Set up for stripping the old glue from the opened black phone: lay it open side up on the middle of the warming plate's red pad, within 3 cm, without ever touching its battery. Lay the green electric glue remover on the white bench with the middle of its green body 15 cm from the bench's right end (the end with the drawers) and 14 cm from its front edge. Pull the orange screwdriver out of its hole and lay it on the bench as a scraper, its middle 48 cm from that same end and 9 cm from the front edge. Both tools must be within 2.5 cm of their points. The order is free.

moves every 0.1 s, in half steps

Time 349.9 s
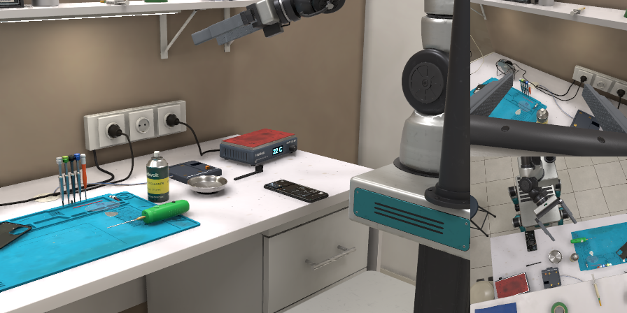C516 R483532608411538527533510594128e587451532

R500500500500500500468
R507510504499502497500
R517524511499504494500
R532548520499510490500
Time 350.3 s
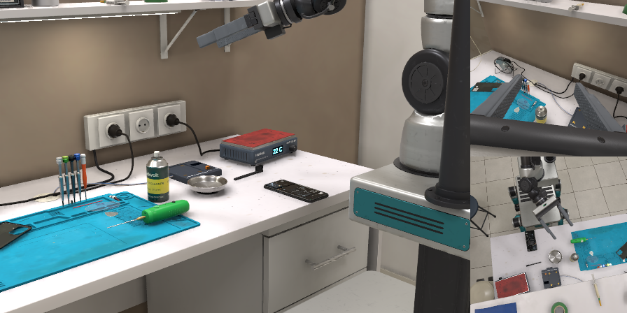C516 R485534609413540528535510593096e587451532

R548570528498514485500
R563588535496518481500
R573600539495520478500
R580608538494522475500
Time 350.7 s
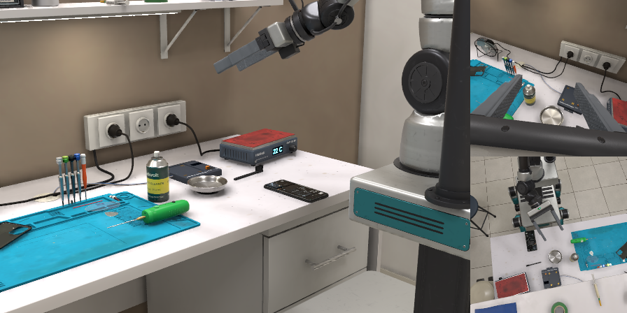C516 R497550615422550537546507589096e585451536

R584610536493522474500
R587610534490522475500
R590610530490522475500
R590608526489522476500
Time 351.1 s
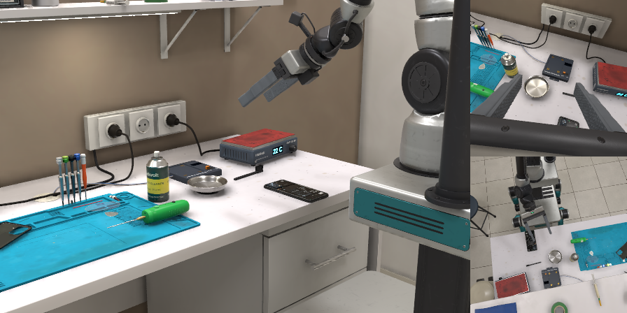C516 R513570621436564543558504581096e580453544

R593608521489522476500
R591608517486522477500
R590608514486522477500
R579608509487520480500
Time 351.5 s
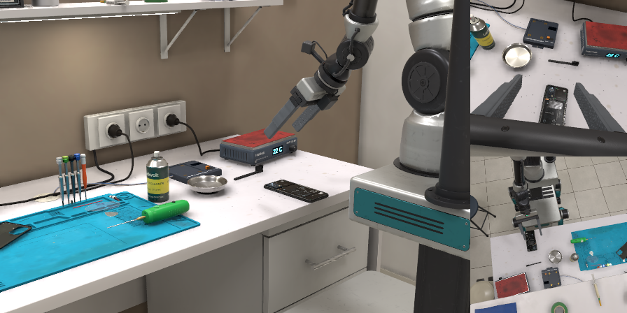C516 R529590624451575545569502572096e574456554

R567604506488518481500
R546588503491512487500
R525568502
R509542501
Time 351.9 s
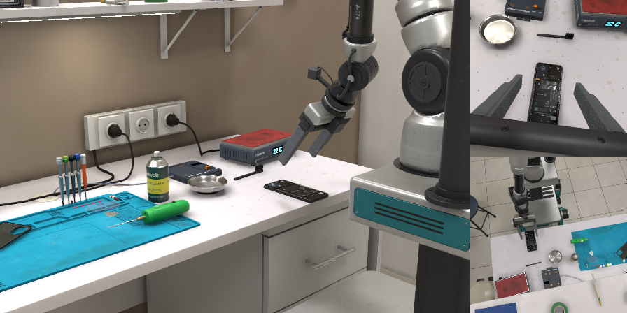C516 R537605625459580544574500568096e566464566

R502522501
R500506500
hold
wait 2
R500502500
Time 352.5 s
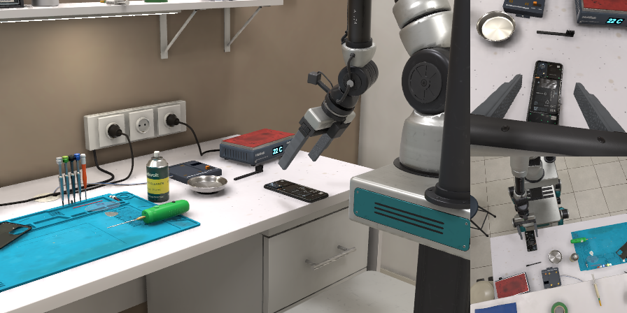C516 R537607625460580544574500568096e564465568

R499512502
R496526502
R494546506
R493560507
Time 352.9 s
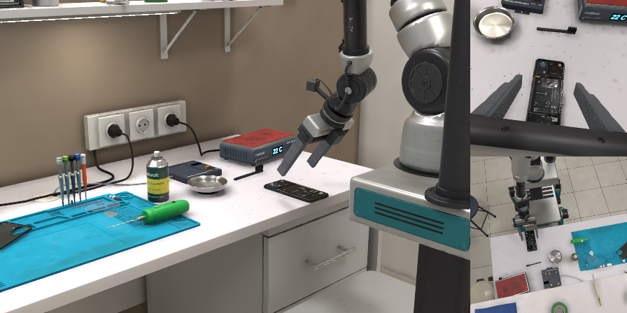C516 R536612625459580544574500568096e561469572

R495564508
R496560507501498498500
R497546505
R497534501
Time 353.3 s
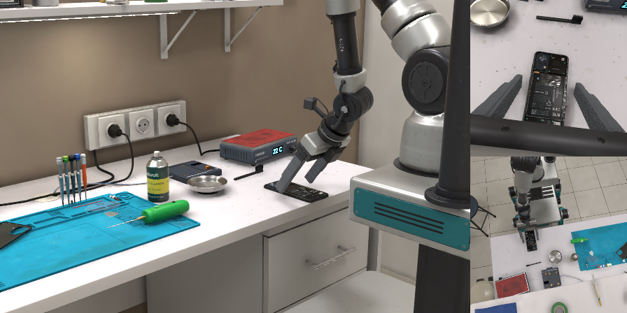C516 R535623626460581544573500568096e553479580

R500518500
R500508500
hold
hold
R500500500500500500465
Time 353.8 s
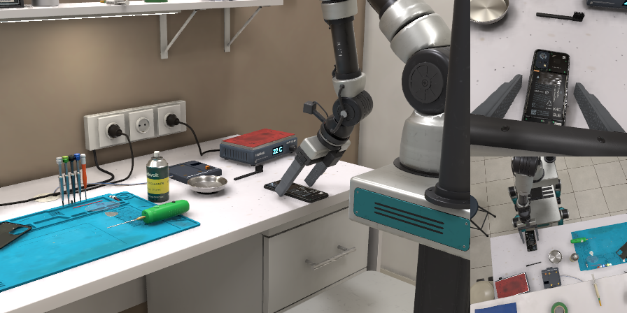C516 R535624626460580544573500568096e552481581

hold
hold
hold
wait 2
R500482500
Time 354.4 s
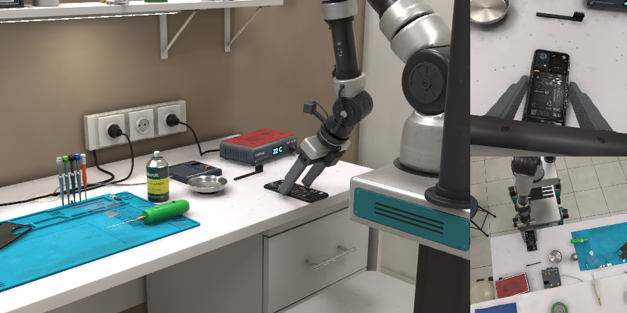C516 R535624626460580544573500568074e552481581

R500462500
R500436504
R499422509
R497426512
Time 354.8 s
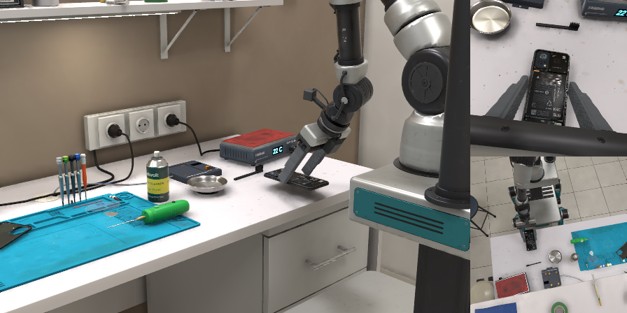C516 R535615627460580544573500568074e557472575

R497442512
R496466510
hold
hold
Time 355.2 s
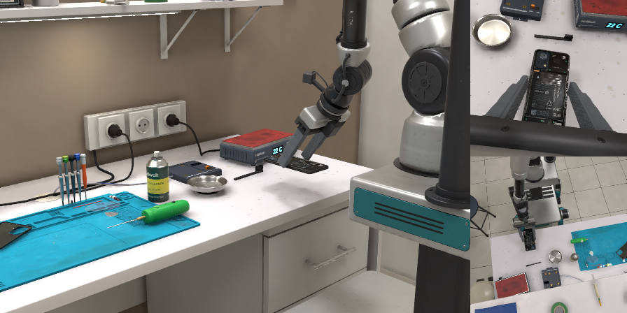C516 R535607629460581544573500568074e563467569

hold
R499486506
R495474516
R490468543499498502500
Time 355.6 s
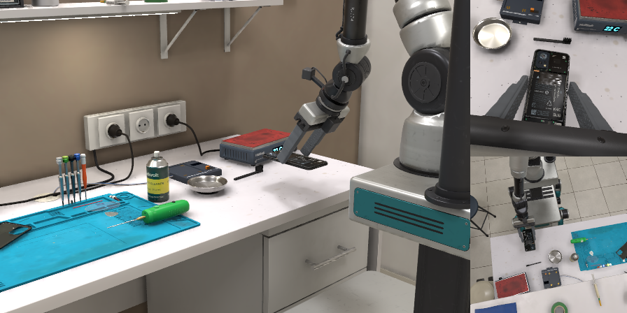C516 R534605630460580544573500568074e564465568

R481474571
R477482597500496500500
R473486611500496500500e531524555
R471490618502496501500e537532566
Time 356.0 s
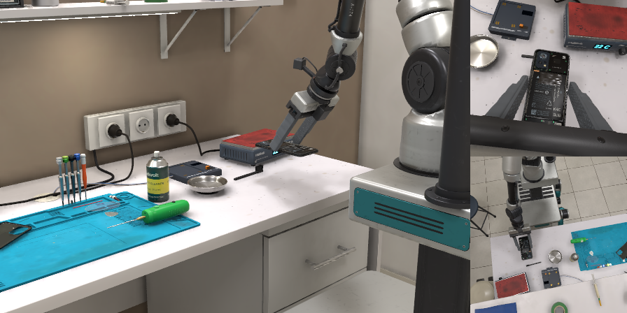C516 R530601648459581542571500570074e569467574

R472490624502496501500e537540568
R470492623502496501500e522546563
R470492623502496501500e492550554
R470492623502496501500
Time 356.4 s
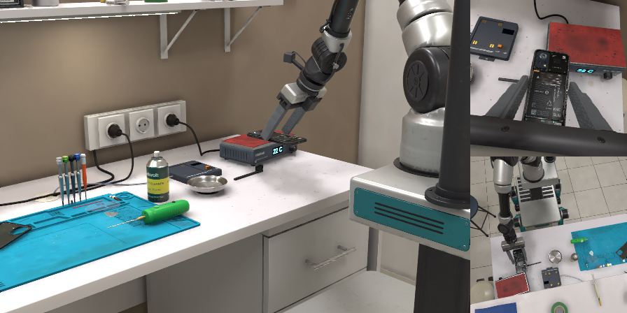C516 R525600670457580541569501572074e574475586

R468494622500494500500
R469496620
R469498620501496498500
R468504619503496499500
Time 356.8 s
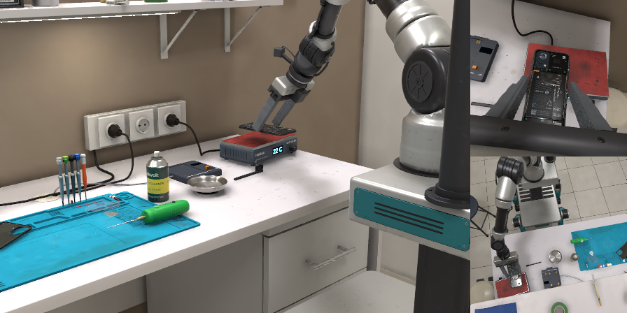C516 R519600693456581539567500574074e564488594

R469512613502496501500
R477532589502496501500
R482544562
R490546534
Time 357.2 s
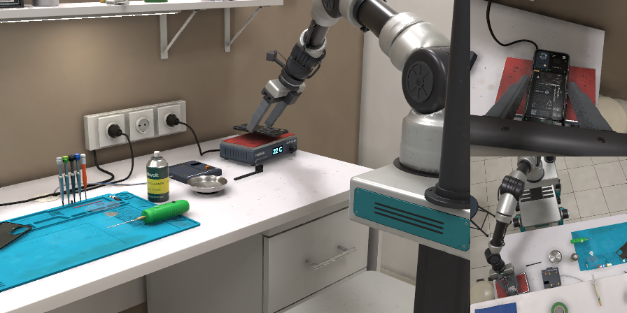C516 R516605707456581538565500576074e560506603

R494538513
R498522503
hold
hold
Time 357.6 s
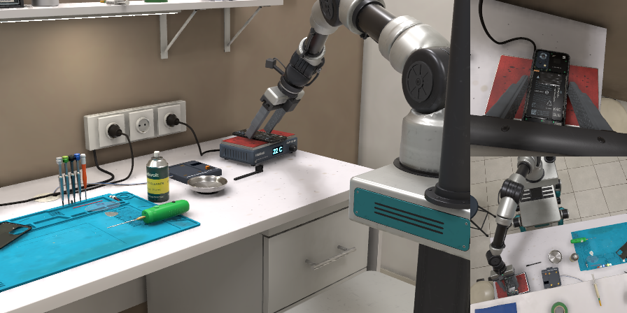C516 R515610709455581539566500576074e560510605

hold
R500500500500500500518
hold
hold
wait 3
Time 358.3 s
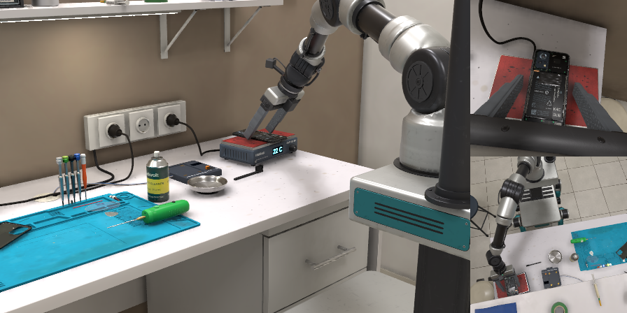C516 R515610709455581539566500576092e560510605

R503486495
R506466490
R510440476500494500500
R508426460500488500500
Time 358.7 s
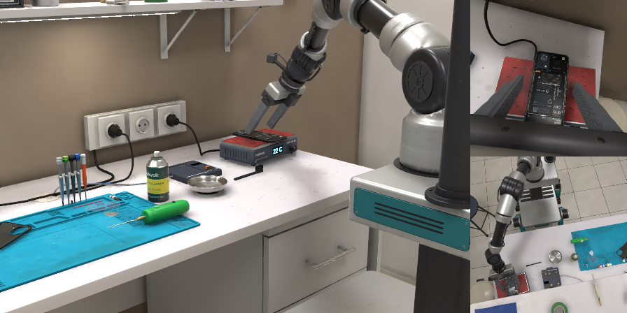C516 R516606708455580539565500576092e560505603

R494428430500476500500
R476442402500466500500
R460462383499460502500
R453476376499460502500
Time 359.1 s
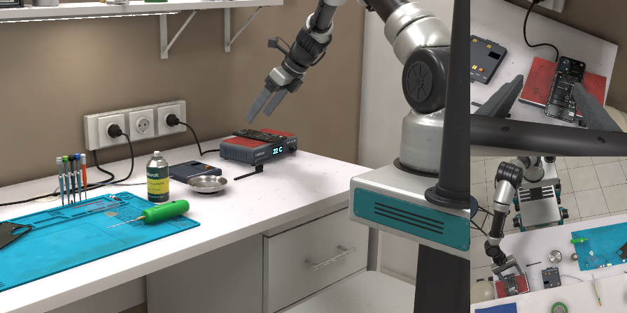C516 R514594695450580532553499585092e564491596

R448486375499458502500
R447492374499458502500
R447498374499458502500
R446500372499458502500
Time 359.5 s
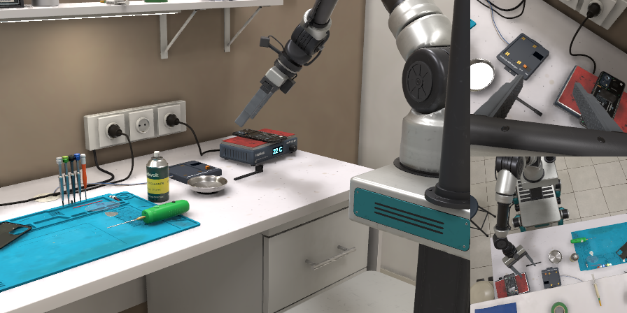C516 R505591672442579518530500595092e565482590

R446500372499458502500
R448500373499458502500
R447500374498458499500
R447500374498458499500
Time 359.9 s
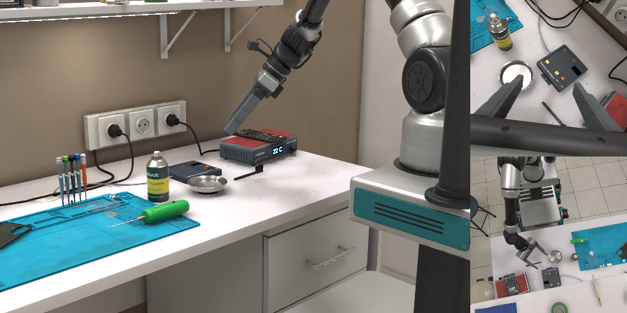C516 R495591649439579503504499600092e565478585

R447500374499458502500
R449502374499458502500
R451502375499458502500
R448502375499458502500
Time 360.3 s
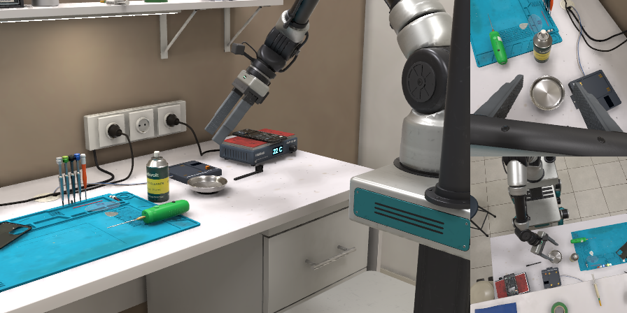C516 R484592624440579485475499597092e562475581

R451504375497458501500
R450506377497458501500
R450512377497458501500
R452518380499460502500
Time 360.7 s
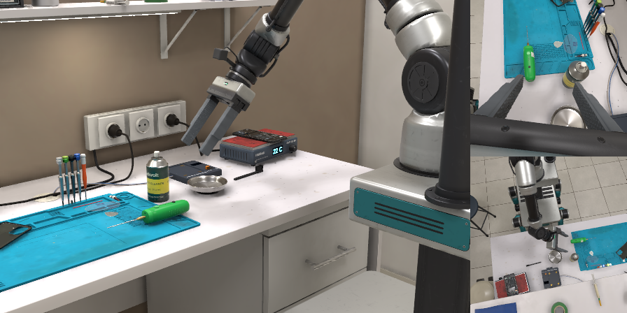C516 R474593601446578469450500587092e556475578

R457530395499466502500
R463542416499472502500
R472546447500482500500
R480542471
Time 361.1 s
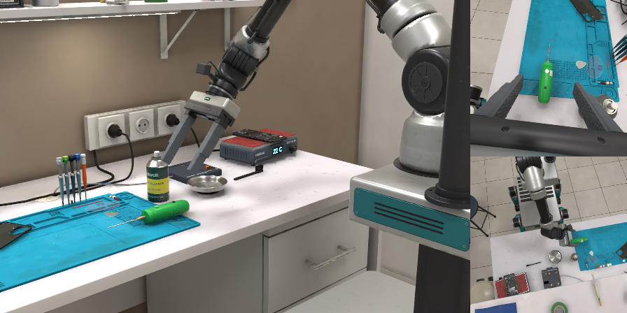C516 R467599585452578459435500576092e549480578

R490526489500498500500
R496512495
hold
hold
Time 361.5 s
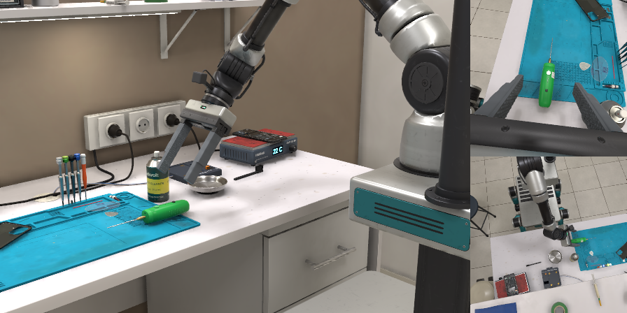C516 R466603583452578459434500575092e548482579

hold
R495514497500500500468
R488528490
R478550482
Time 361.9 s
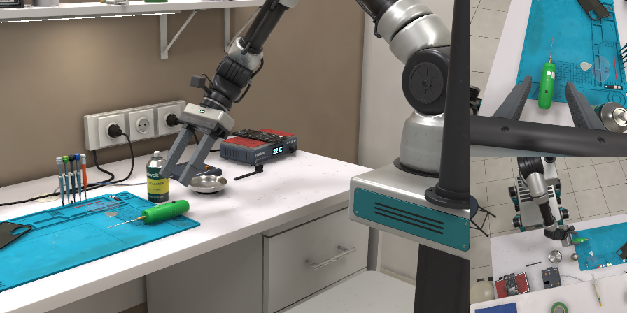C516 R465606582453578458434500575060e547483580

R473566476
R474572477
R478570479
R487554487
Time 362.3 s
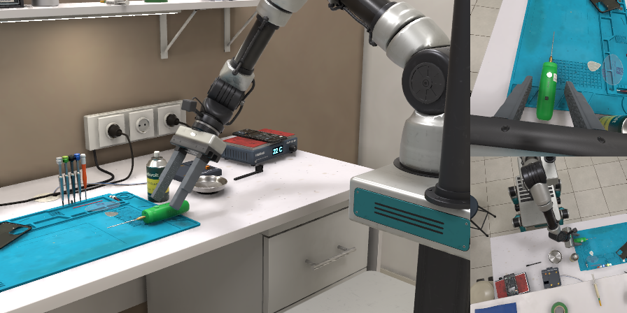C516 R460617579453578458434500575060e541492583

R493540493
R497522498
R500510500500500500500
hold
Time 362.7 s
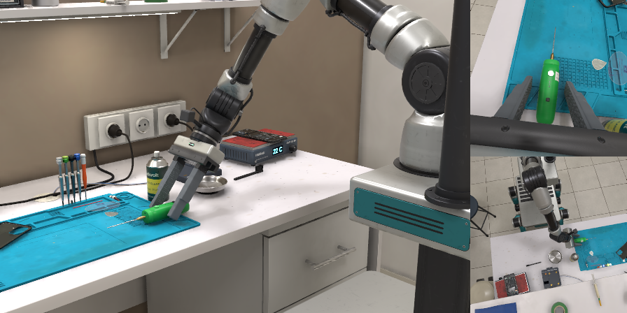C516 R460622578453578458434500575060e539495585

hold
hold
R500500500500500500460
hold
hold
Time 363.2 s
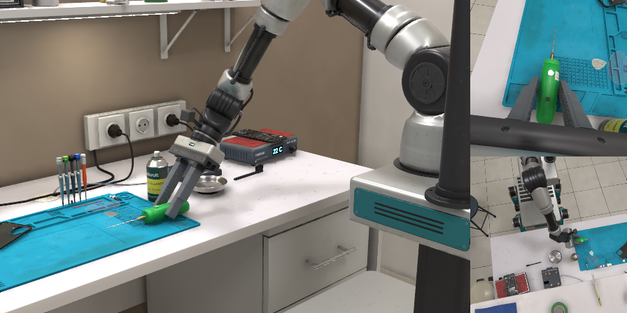C516 R460622578453578458434500575033e540496585

hold
hold
hold
R500488500
R500474500
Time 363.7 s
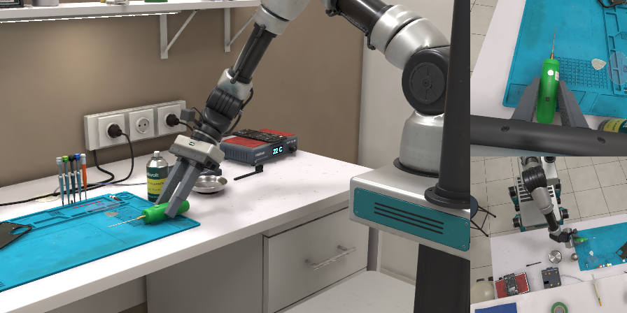C516 R460621578453578458434500575032e540495585

R501454503
R504442505
R511436509
R514440511
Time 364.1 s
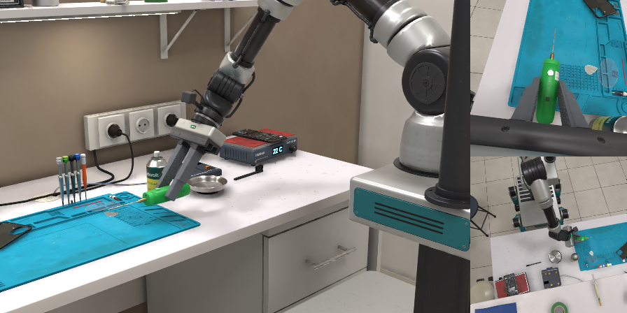C516 R460613579453578459434500575032e542488581

R515452514
R513466513
R509480508
hold
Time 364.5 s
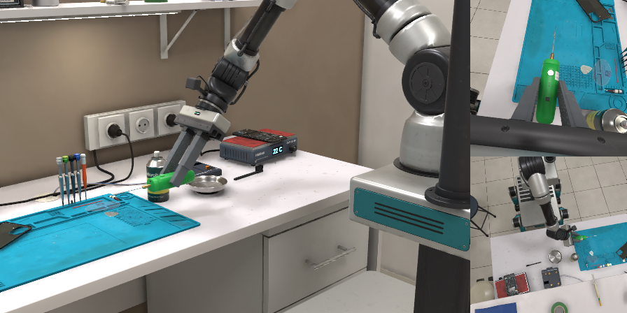C516 R463605581453578458434500575032e545484579

hold
hold
R504486505500504500500
R514474511500510500500
R539470529500518500500
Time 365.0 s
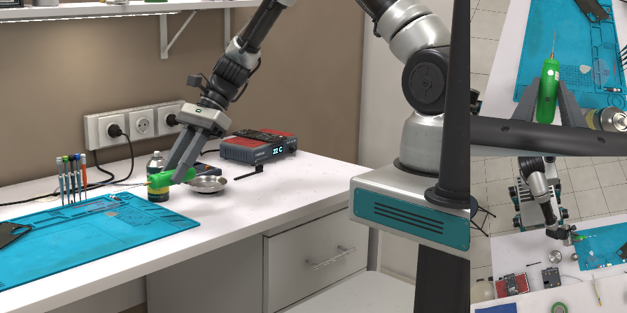C516 R464603582452578460436500577032e547482578

R564480545500524500500
R586490563500528500500
R597498571500532500500
R601502575500534500500
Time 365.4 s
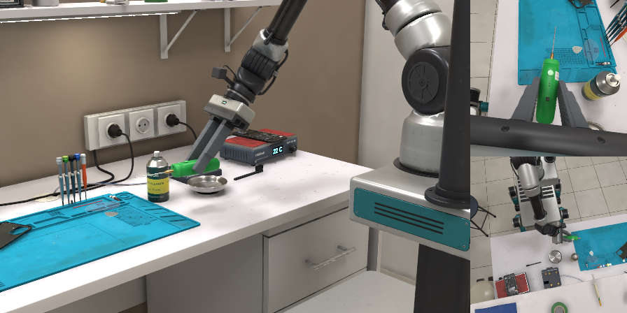C516 R475601590446578467448500585032e557476579

R603506577500536500500
R604506579500536500500
R603508581498536499500
R601508584498536499500
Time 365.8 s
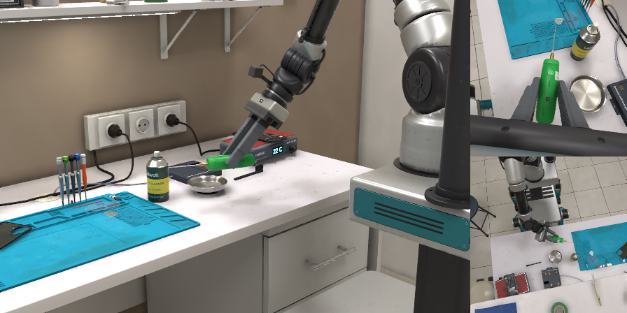C516 R496602606439577482471500596032e569473581

R598510588500534500500
R597510589500534500500
R596510591500536500500
R594510595500536500500
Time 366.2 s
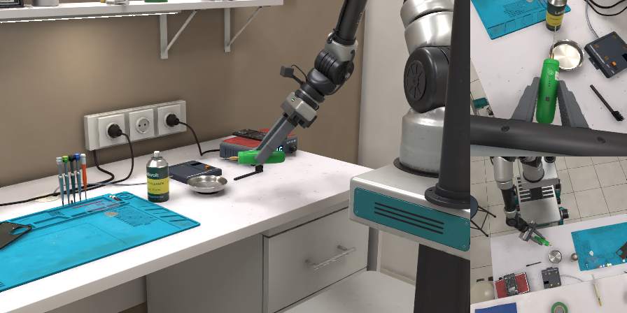C516 R514604622437577495493501600032e578473584

R593510596501536498500
R591510600501536498500
R589512599501536498500
R588516600500536500500
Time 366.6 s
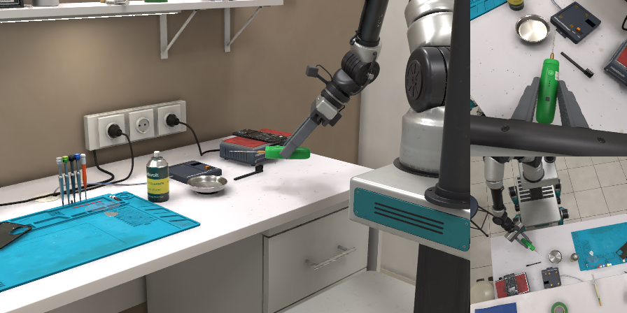C516 R531606639438578509515500599032e585475588

R585520601500536500500
R582530599502536501500
R576542593503536499500
R560560570501530498500
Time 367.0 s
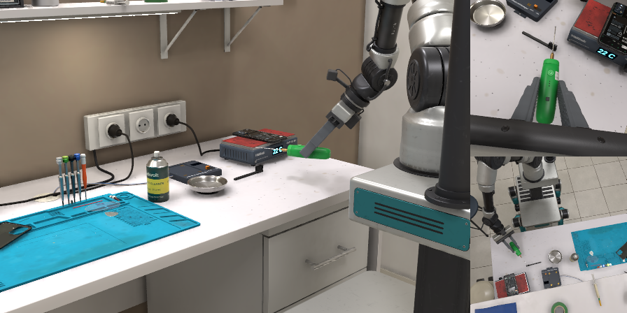C516 R546611657441578523537500593032e590481594

R540568546500522500500
R518562523
R506548509
R502526501
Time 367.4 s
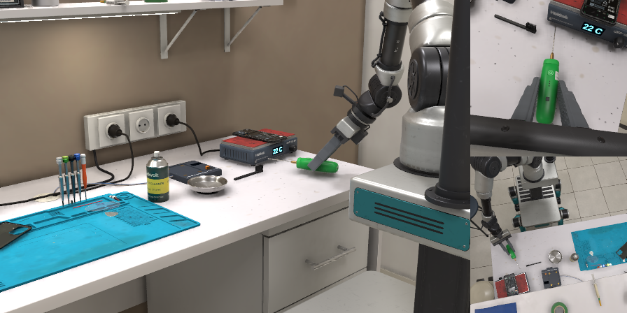C516 R552622663444578528546501589032e593490601

hold
hold
hold
hold
R498500499500500500524
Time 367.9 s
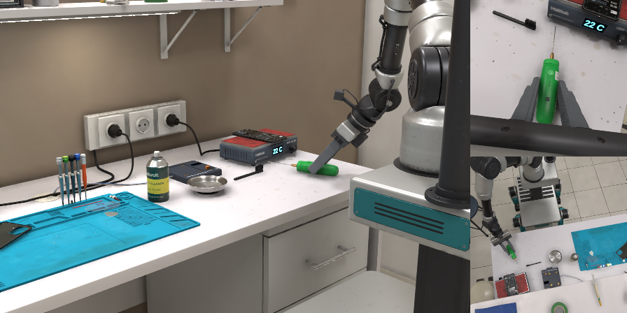C516 R552623663444578529546500589032e593491601

hold
hold
hold
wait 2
R506484499
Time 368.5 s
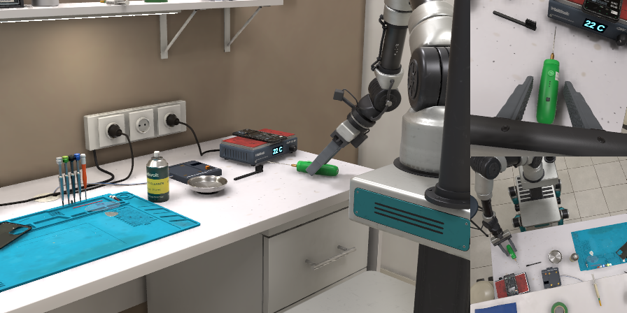C516 R552623663444578529546500589056e593490601

R509464494
R506436487502498501500
R495418478502494501500
R462412467501486503500
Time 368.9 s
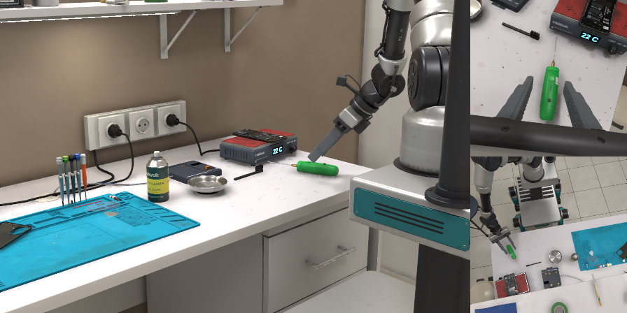C516 R552611660443577528544500590056e593483596

R428420457501482503500
R399436453501478503500
R386448452501478503500
R382456452500476504500
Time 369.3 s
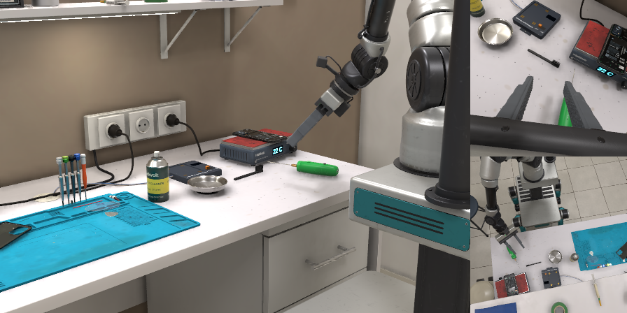C516 R534600652438576521532500595056e587475587

R379462452500476504500
R379466452501478506500
R376470453501478506500
R376472453501478506500
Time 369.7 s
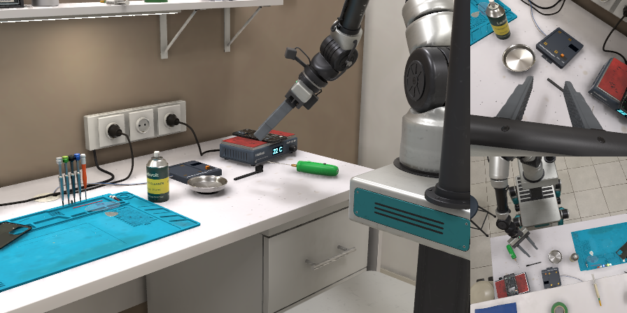C516 R514594645434574513520500598056e579472584

R376474453500478504500
R376476453500478504500
R376476453501478503500
R376478453500478504500
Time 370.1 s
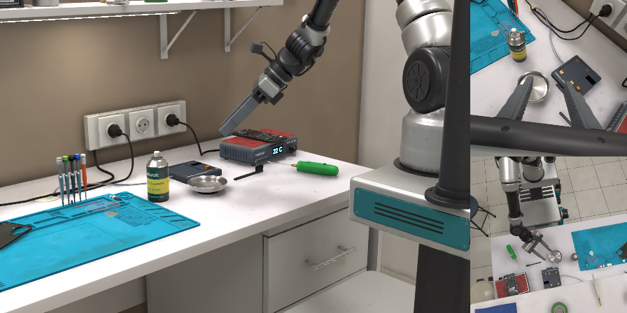C516 R489589635431573503504500600056e571473583

R376480453501478506500
R376484453501478506500
R377486451500478504500
R375486450500478504500
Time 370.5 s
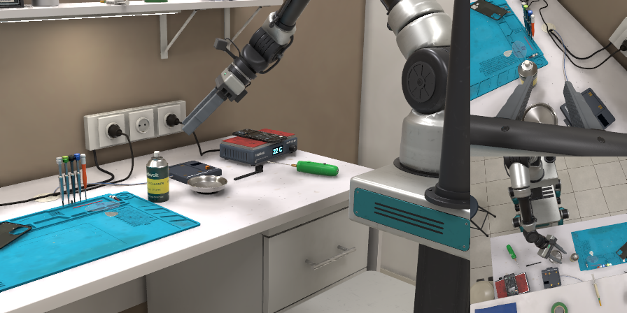C516 R466586627430571493490500599056e561477582

R376490453500478504500
R374496452500478504500
R377500451500478504500
R377510451500478504500
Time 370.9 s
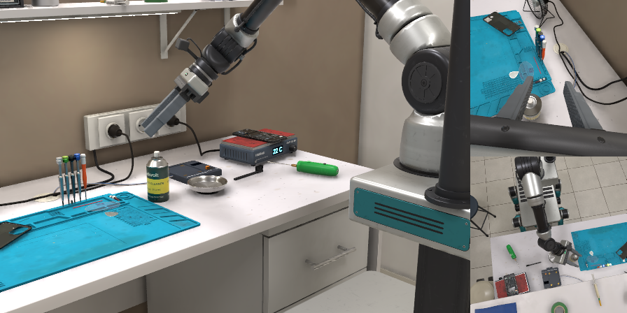C516 R446586619430569483477500597056e548485583

R383522453499480506500
R395538457500482504500
R414548465500486504500
R436546474501490503500
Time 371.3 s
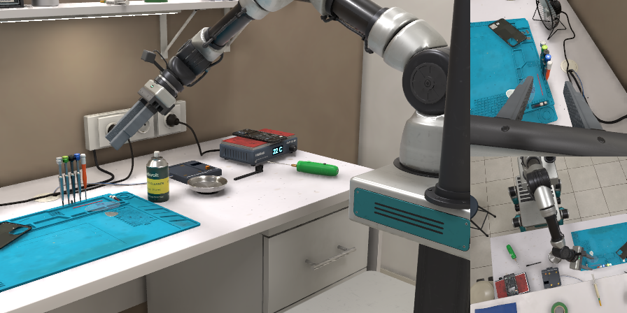C516 R427591611431568474466500594056e536498583

R458540483
R478522493
hold
hold
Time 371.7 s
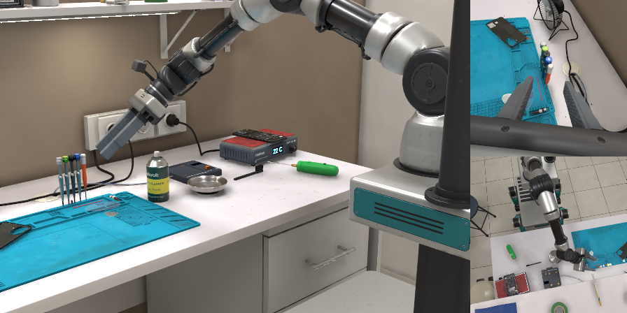C516 R421597609431567473464500593056e532504584

hold
R490512496499500502470
R478522491
R465536485
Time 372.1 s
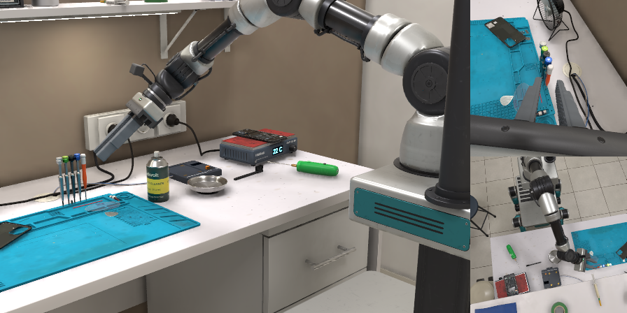C516 R418599608431567473464500593026e531506584

R458540481
R463538484
R470530488
R484516495
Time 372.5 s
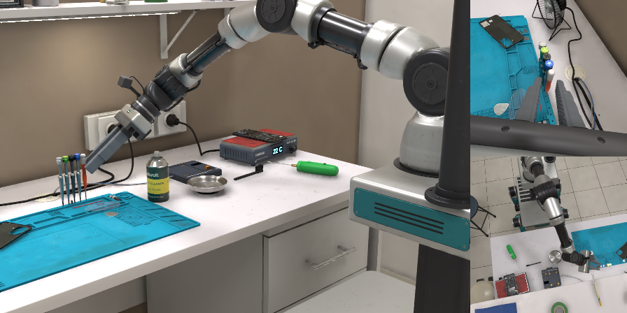C516 R413605606431567473463500593026e526514583

hold
hold
hold
hold
R500500500500500500474
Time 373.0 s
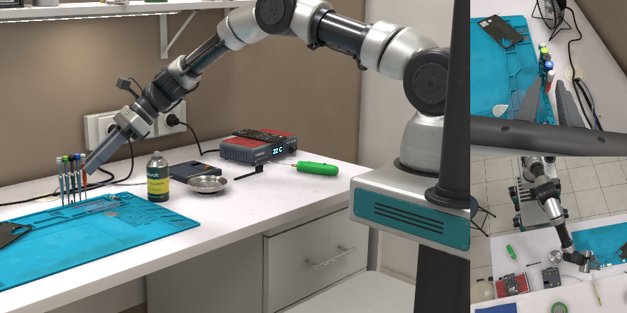C516 R412606606431567473464500593026e525515583

hold
hold
hold
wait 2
R500496500
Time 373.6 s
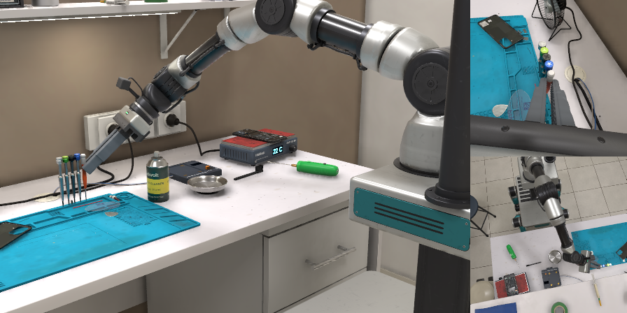C516 R412606606431567473464500593009e525515583

R500490500
R500484500
R502482501
R508478503
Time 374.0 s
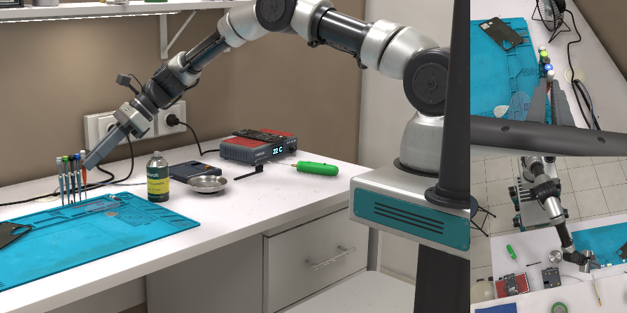C516 R412603605431567473464500593009e525514582

R516470508
R526460511
R532456513
R532458513
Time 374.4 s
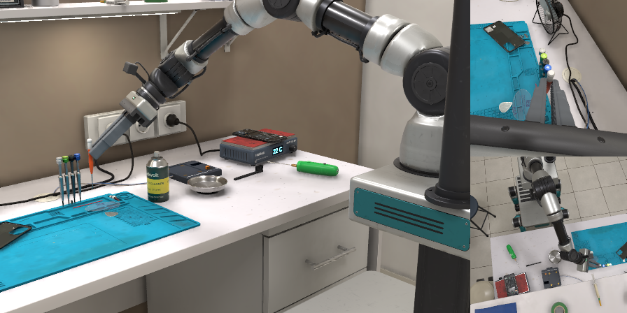C516 R416597607430567473464500593009e529507583

R527468510
R516482505
hold
hold
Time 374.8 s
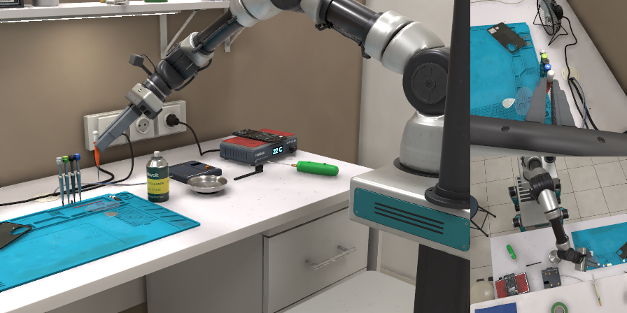C516 R419593608431567473464500593009e531503583

hold
hold
R505494503506500501500
R513486506512498503500
R524474508520496506500
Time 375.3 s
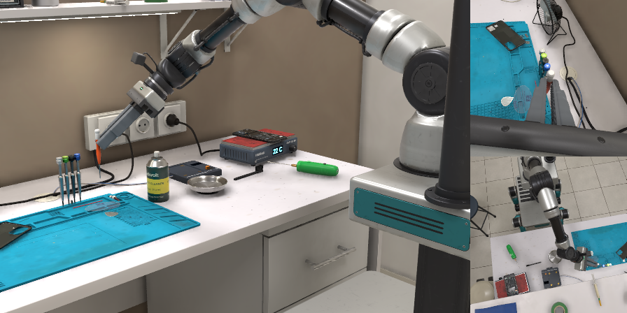C516 R421591609430567476463495593009e532501582

R533468507528492508500
R544464502535490508500
R553464498539490506500
R557464491542490505500
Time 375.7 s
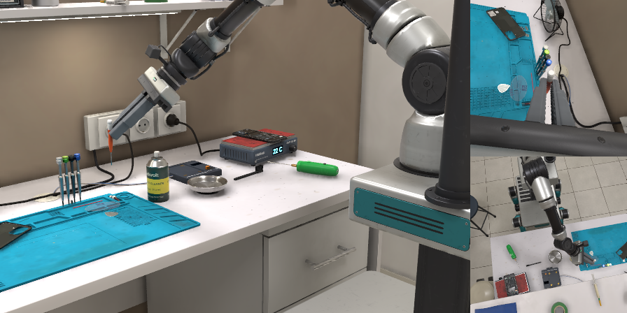C516 R427586610428568485459476588009e541489580

R559466490543488503500
R560470488542488501500
R562474487540488499500
R563476485542488498500
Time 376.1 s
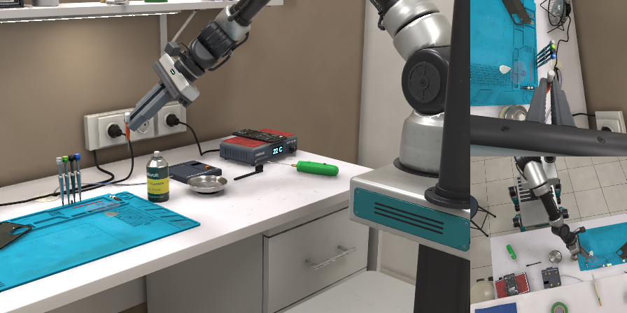C516 R440579607427569500454451574009e552477577

R566480485543488496500
R564484484542488493500
R567492483540488492500
R569496484540488489500
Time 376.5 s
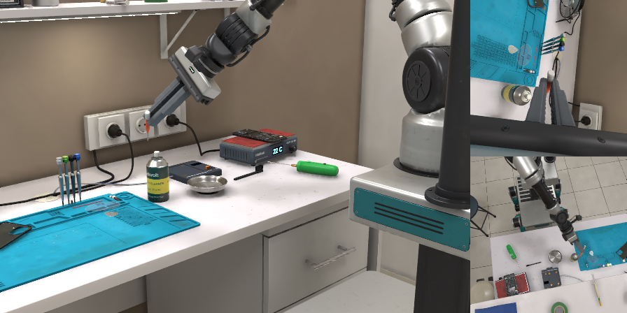C516 R452577604430570514446436555009e566471578

R569500484540486489500e575500531
R567504483541486488500
R567512483540488485500
R566520482539488482500
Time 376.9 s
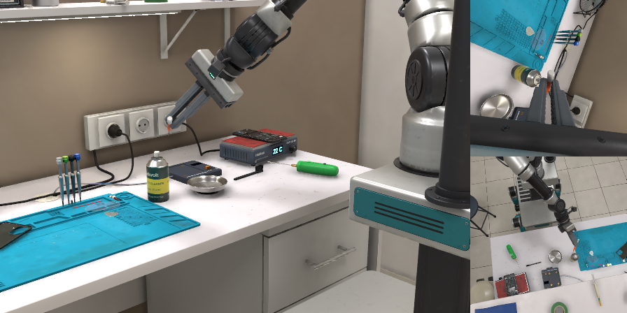C516 R464578601434571526437429532009e577470581

R564528484538488481500
R563534485536488480500
R562538487535488477500
R561540486535488475500
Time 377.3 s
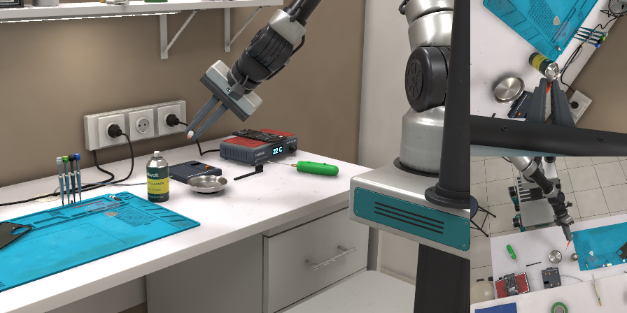C516 R476584598441571537426433511009e577468577

R559544485533486474500
R556546486531486472500e465504492
R556550486530488471500
R555552487529488469500
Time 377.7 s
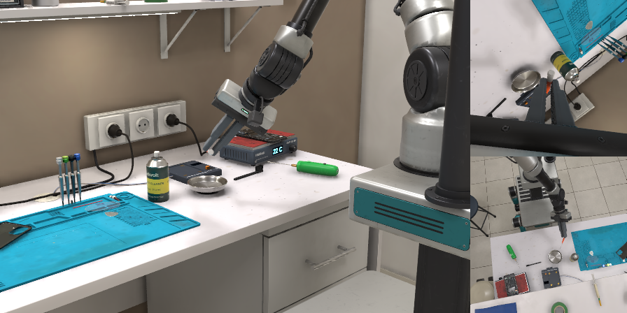C516 R486592596449572547416447492009e571468576

R553552486529486469500
R551554490526486467500
R550558489524486465500
R547560489522486464500
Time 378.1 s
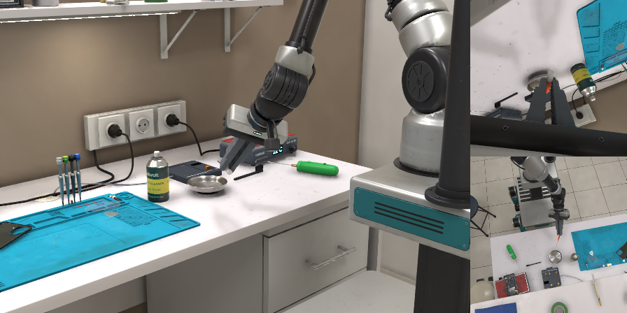C516 R495602594460574555408468476009e561472576

R545562488522486464500e430546510
R539564491521486463500e429552512
R533566492518488464500e429558512
R524566496514490471500
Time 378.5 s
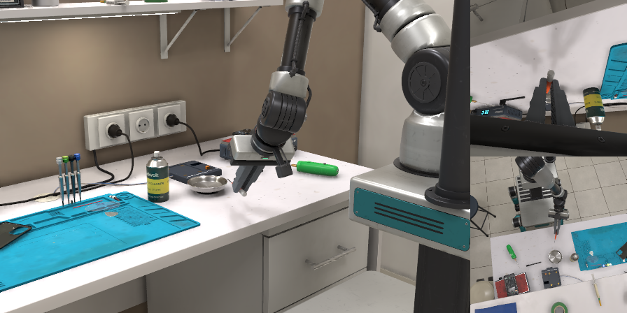C516 R502614592472574561406492466009e548481578

R517566496508492479500
R508556498505496489500
R506542499501498494500
R503522499
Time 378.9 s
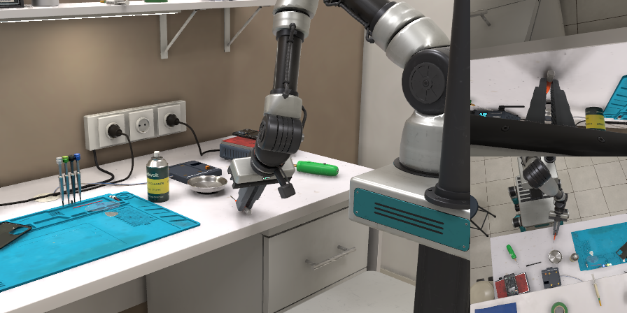C516 R504623592475574562407500463009e539491581

hold
hold
hold
R498500499500500500511
hold
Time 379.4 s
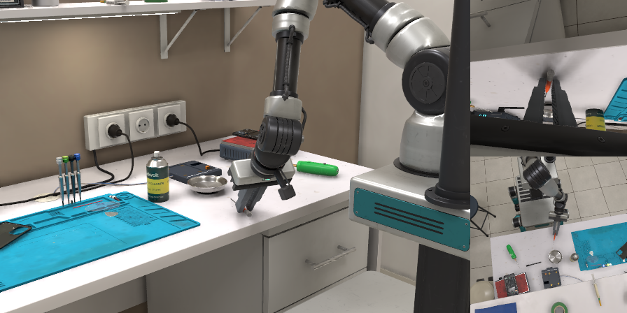C516 R504624592476574562407500463012e539492581

hold
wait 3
R500484500500500500540
R500464500500500500540
R502436501500500500540
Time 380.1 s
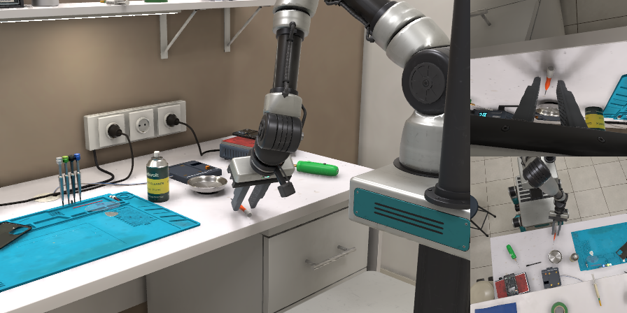C516 R504621592476574562407500463041e540489580

R502416501500500500540e558418461
R500404500500500500540e569408451
R500406500500500500540
R500422500500500500529
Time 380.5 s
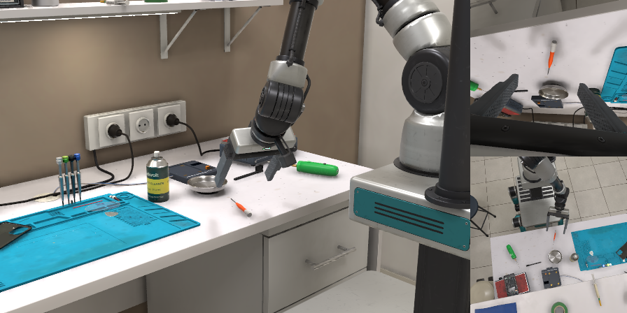C516 R504605592475574562407500463120e551473571

R500444500
R500468500
R499486502
hold
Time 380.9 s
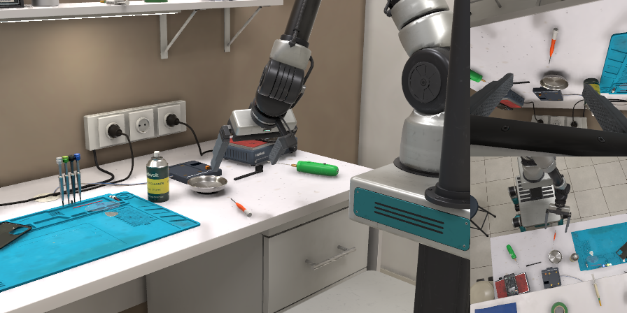C516 R504598592475575562407500463128e557466565

hold
hold
hold
hold
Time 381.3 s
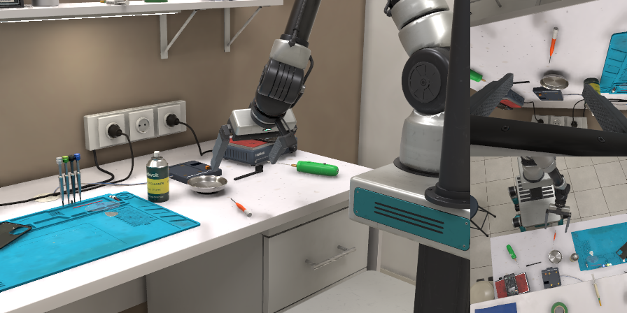C516 R504598592475574562407500463128e557466565

hold
hold
hold
hold
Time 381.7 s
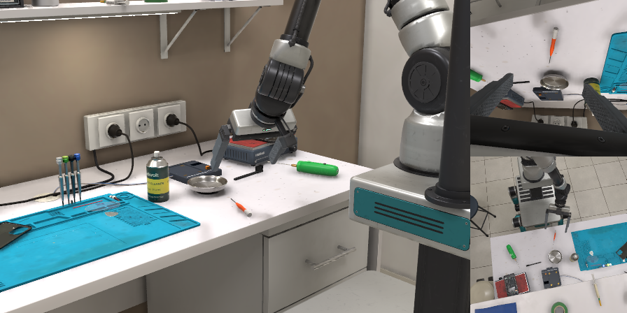C516 R504598592475574562407500463128e557466565

done
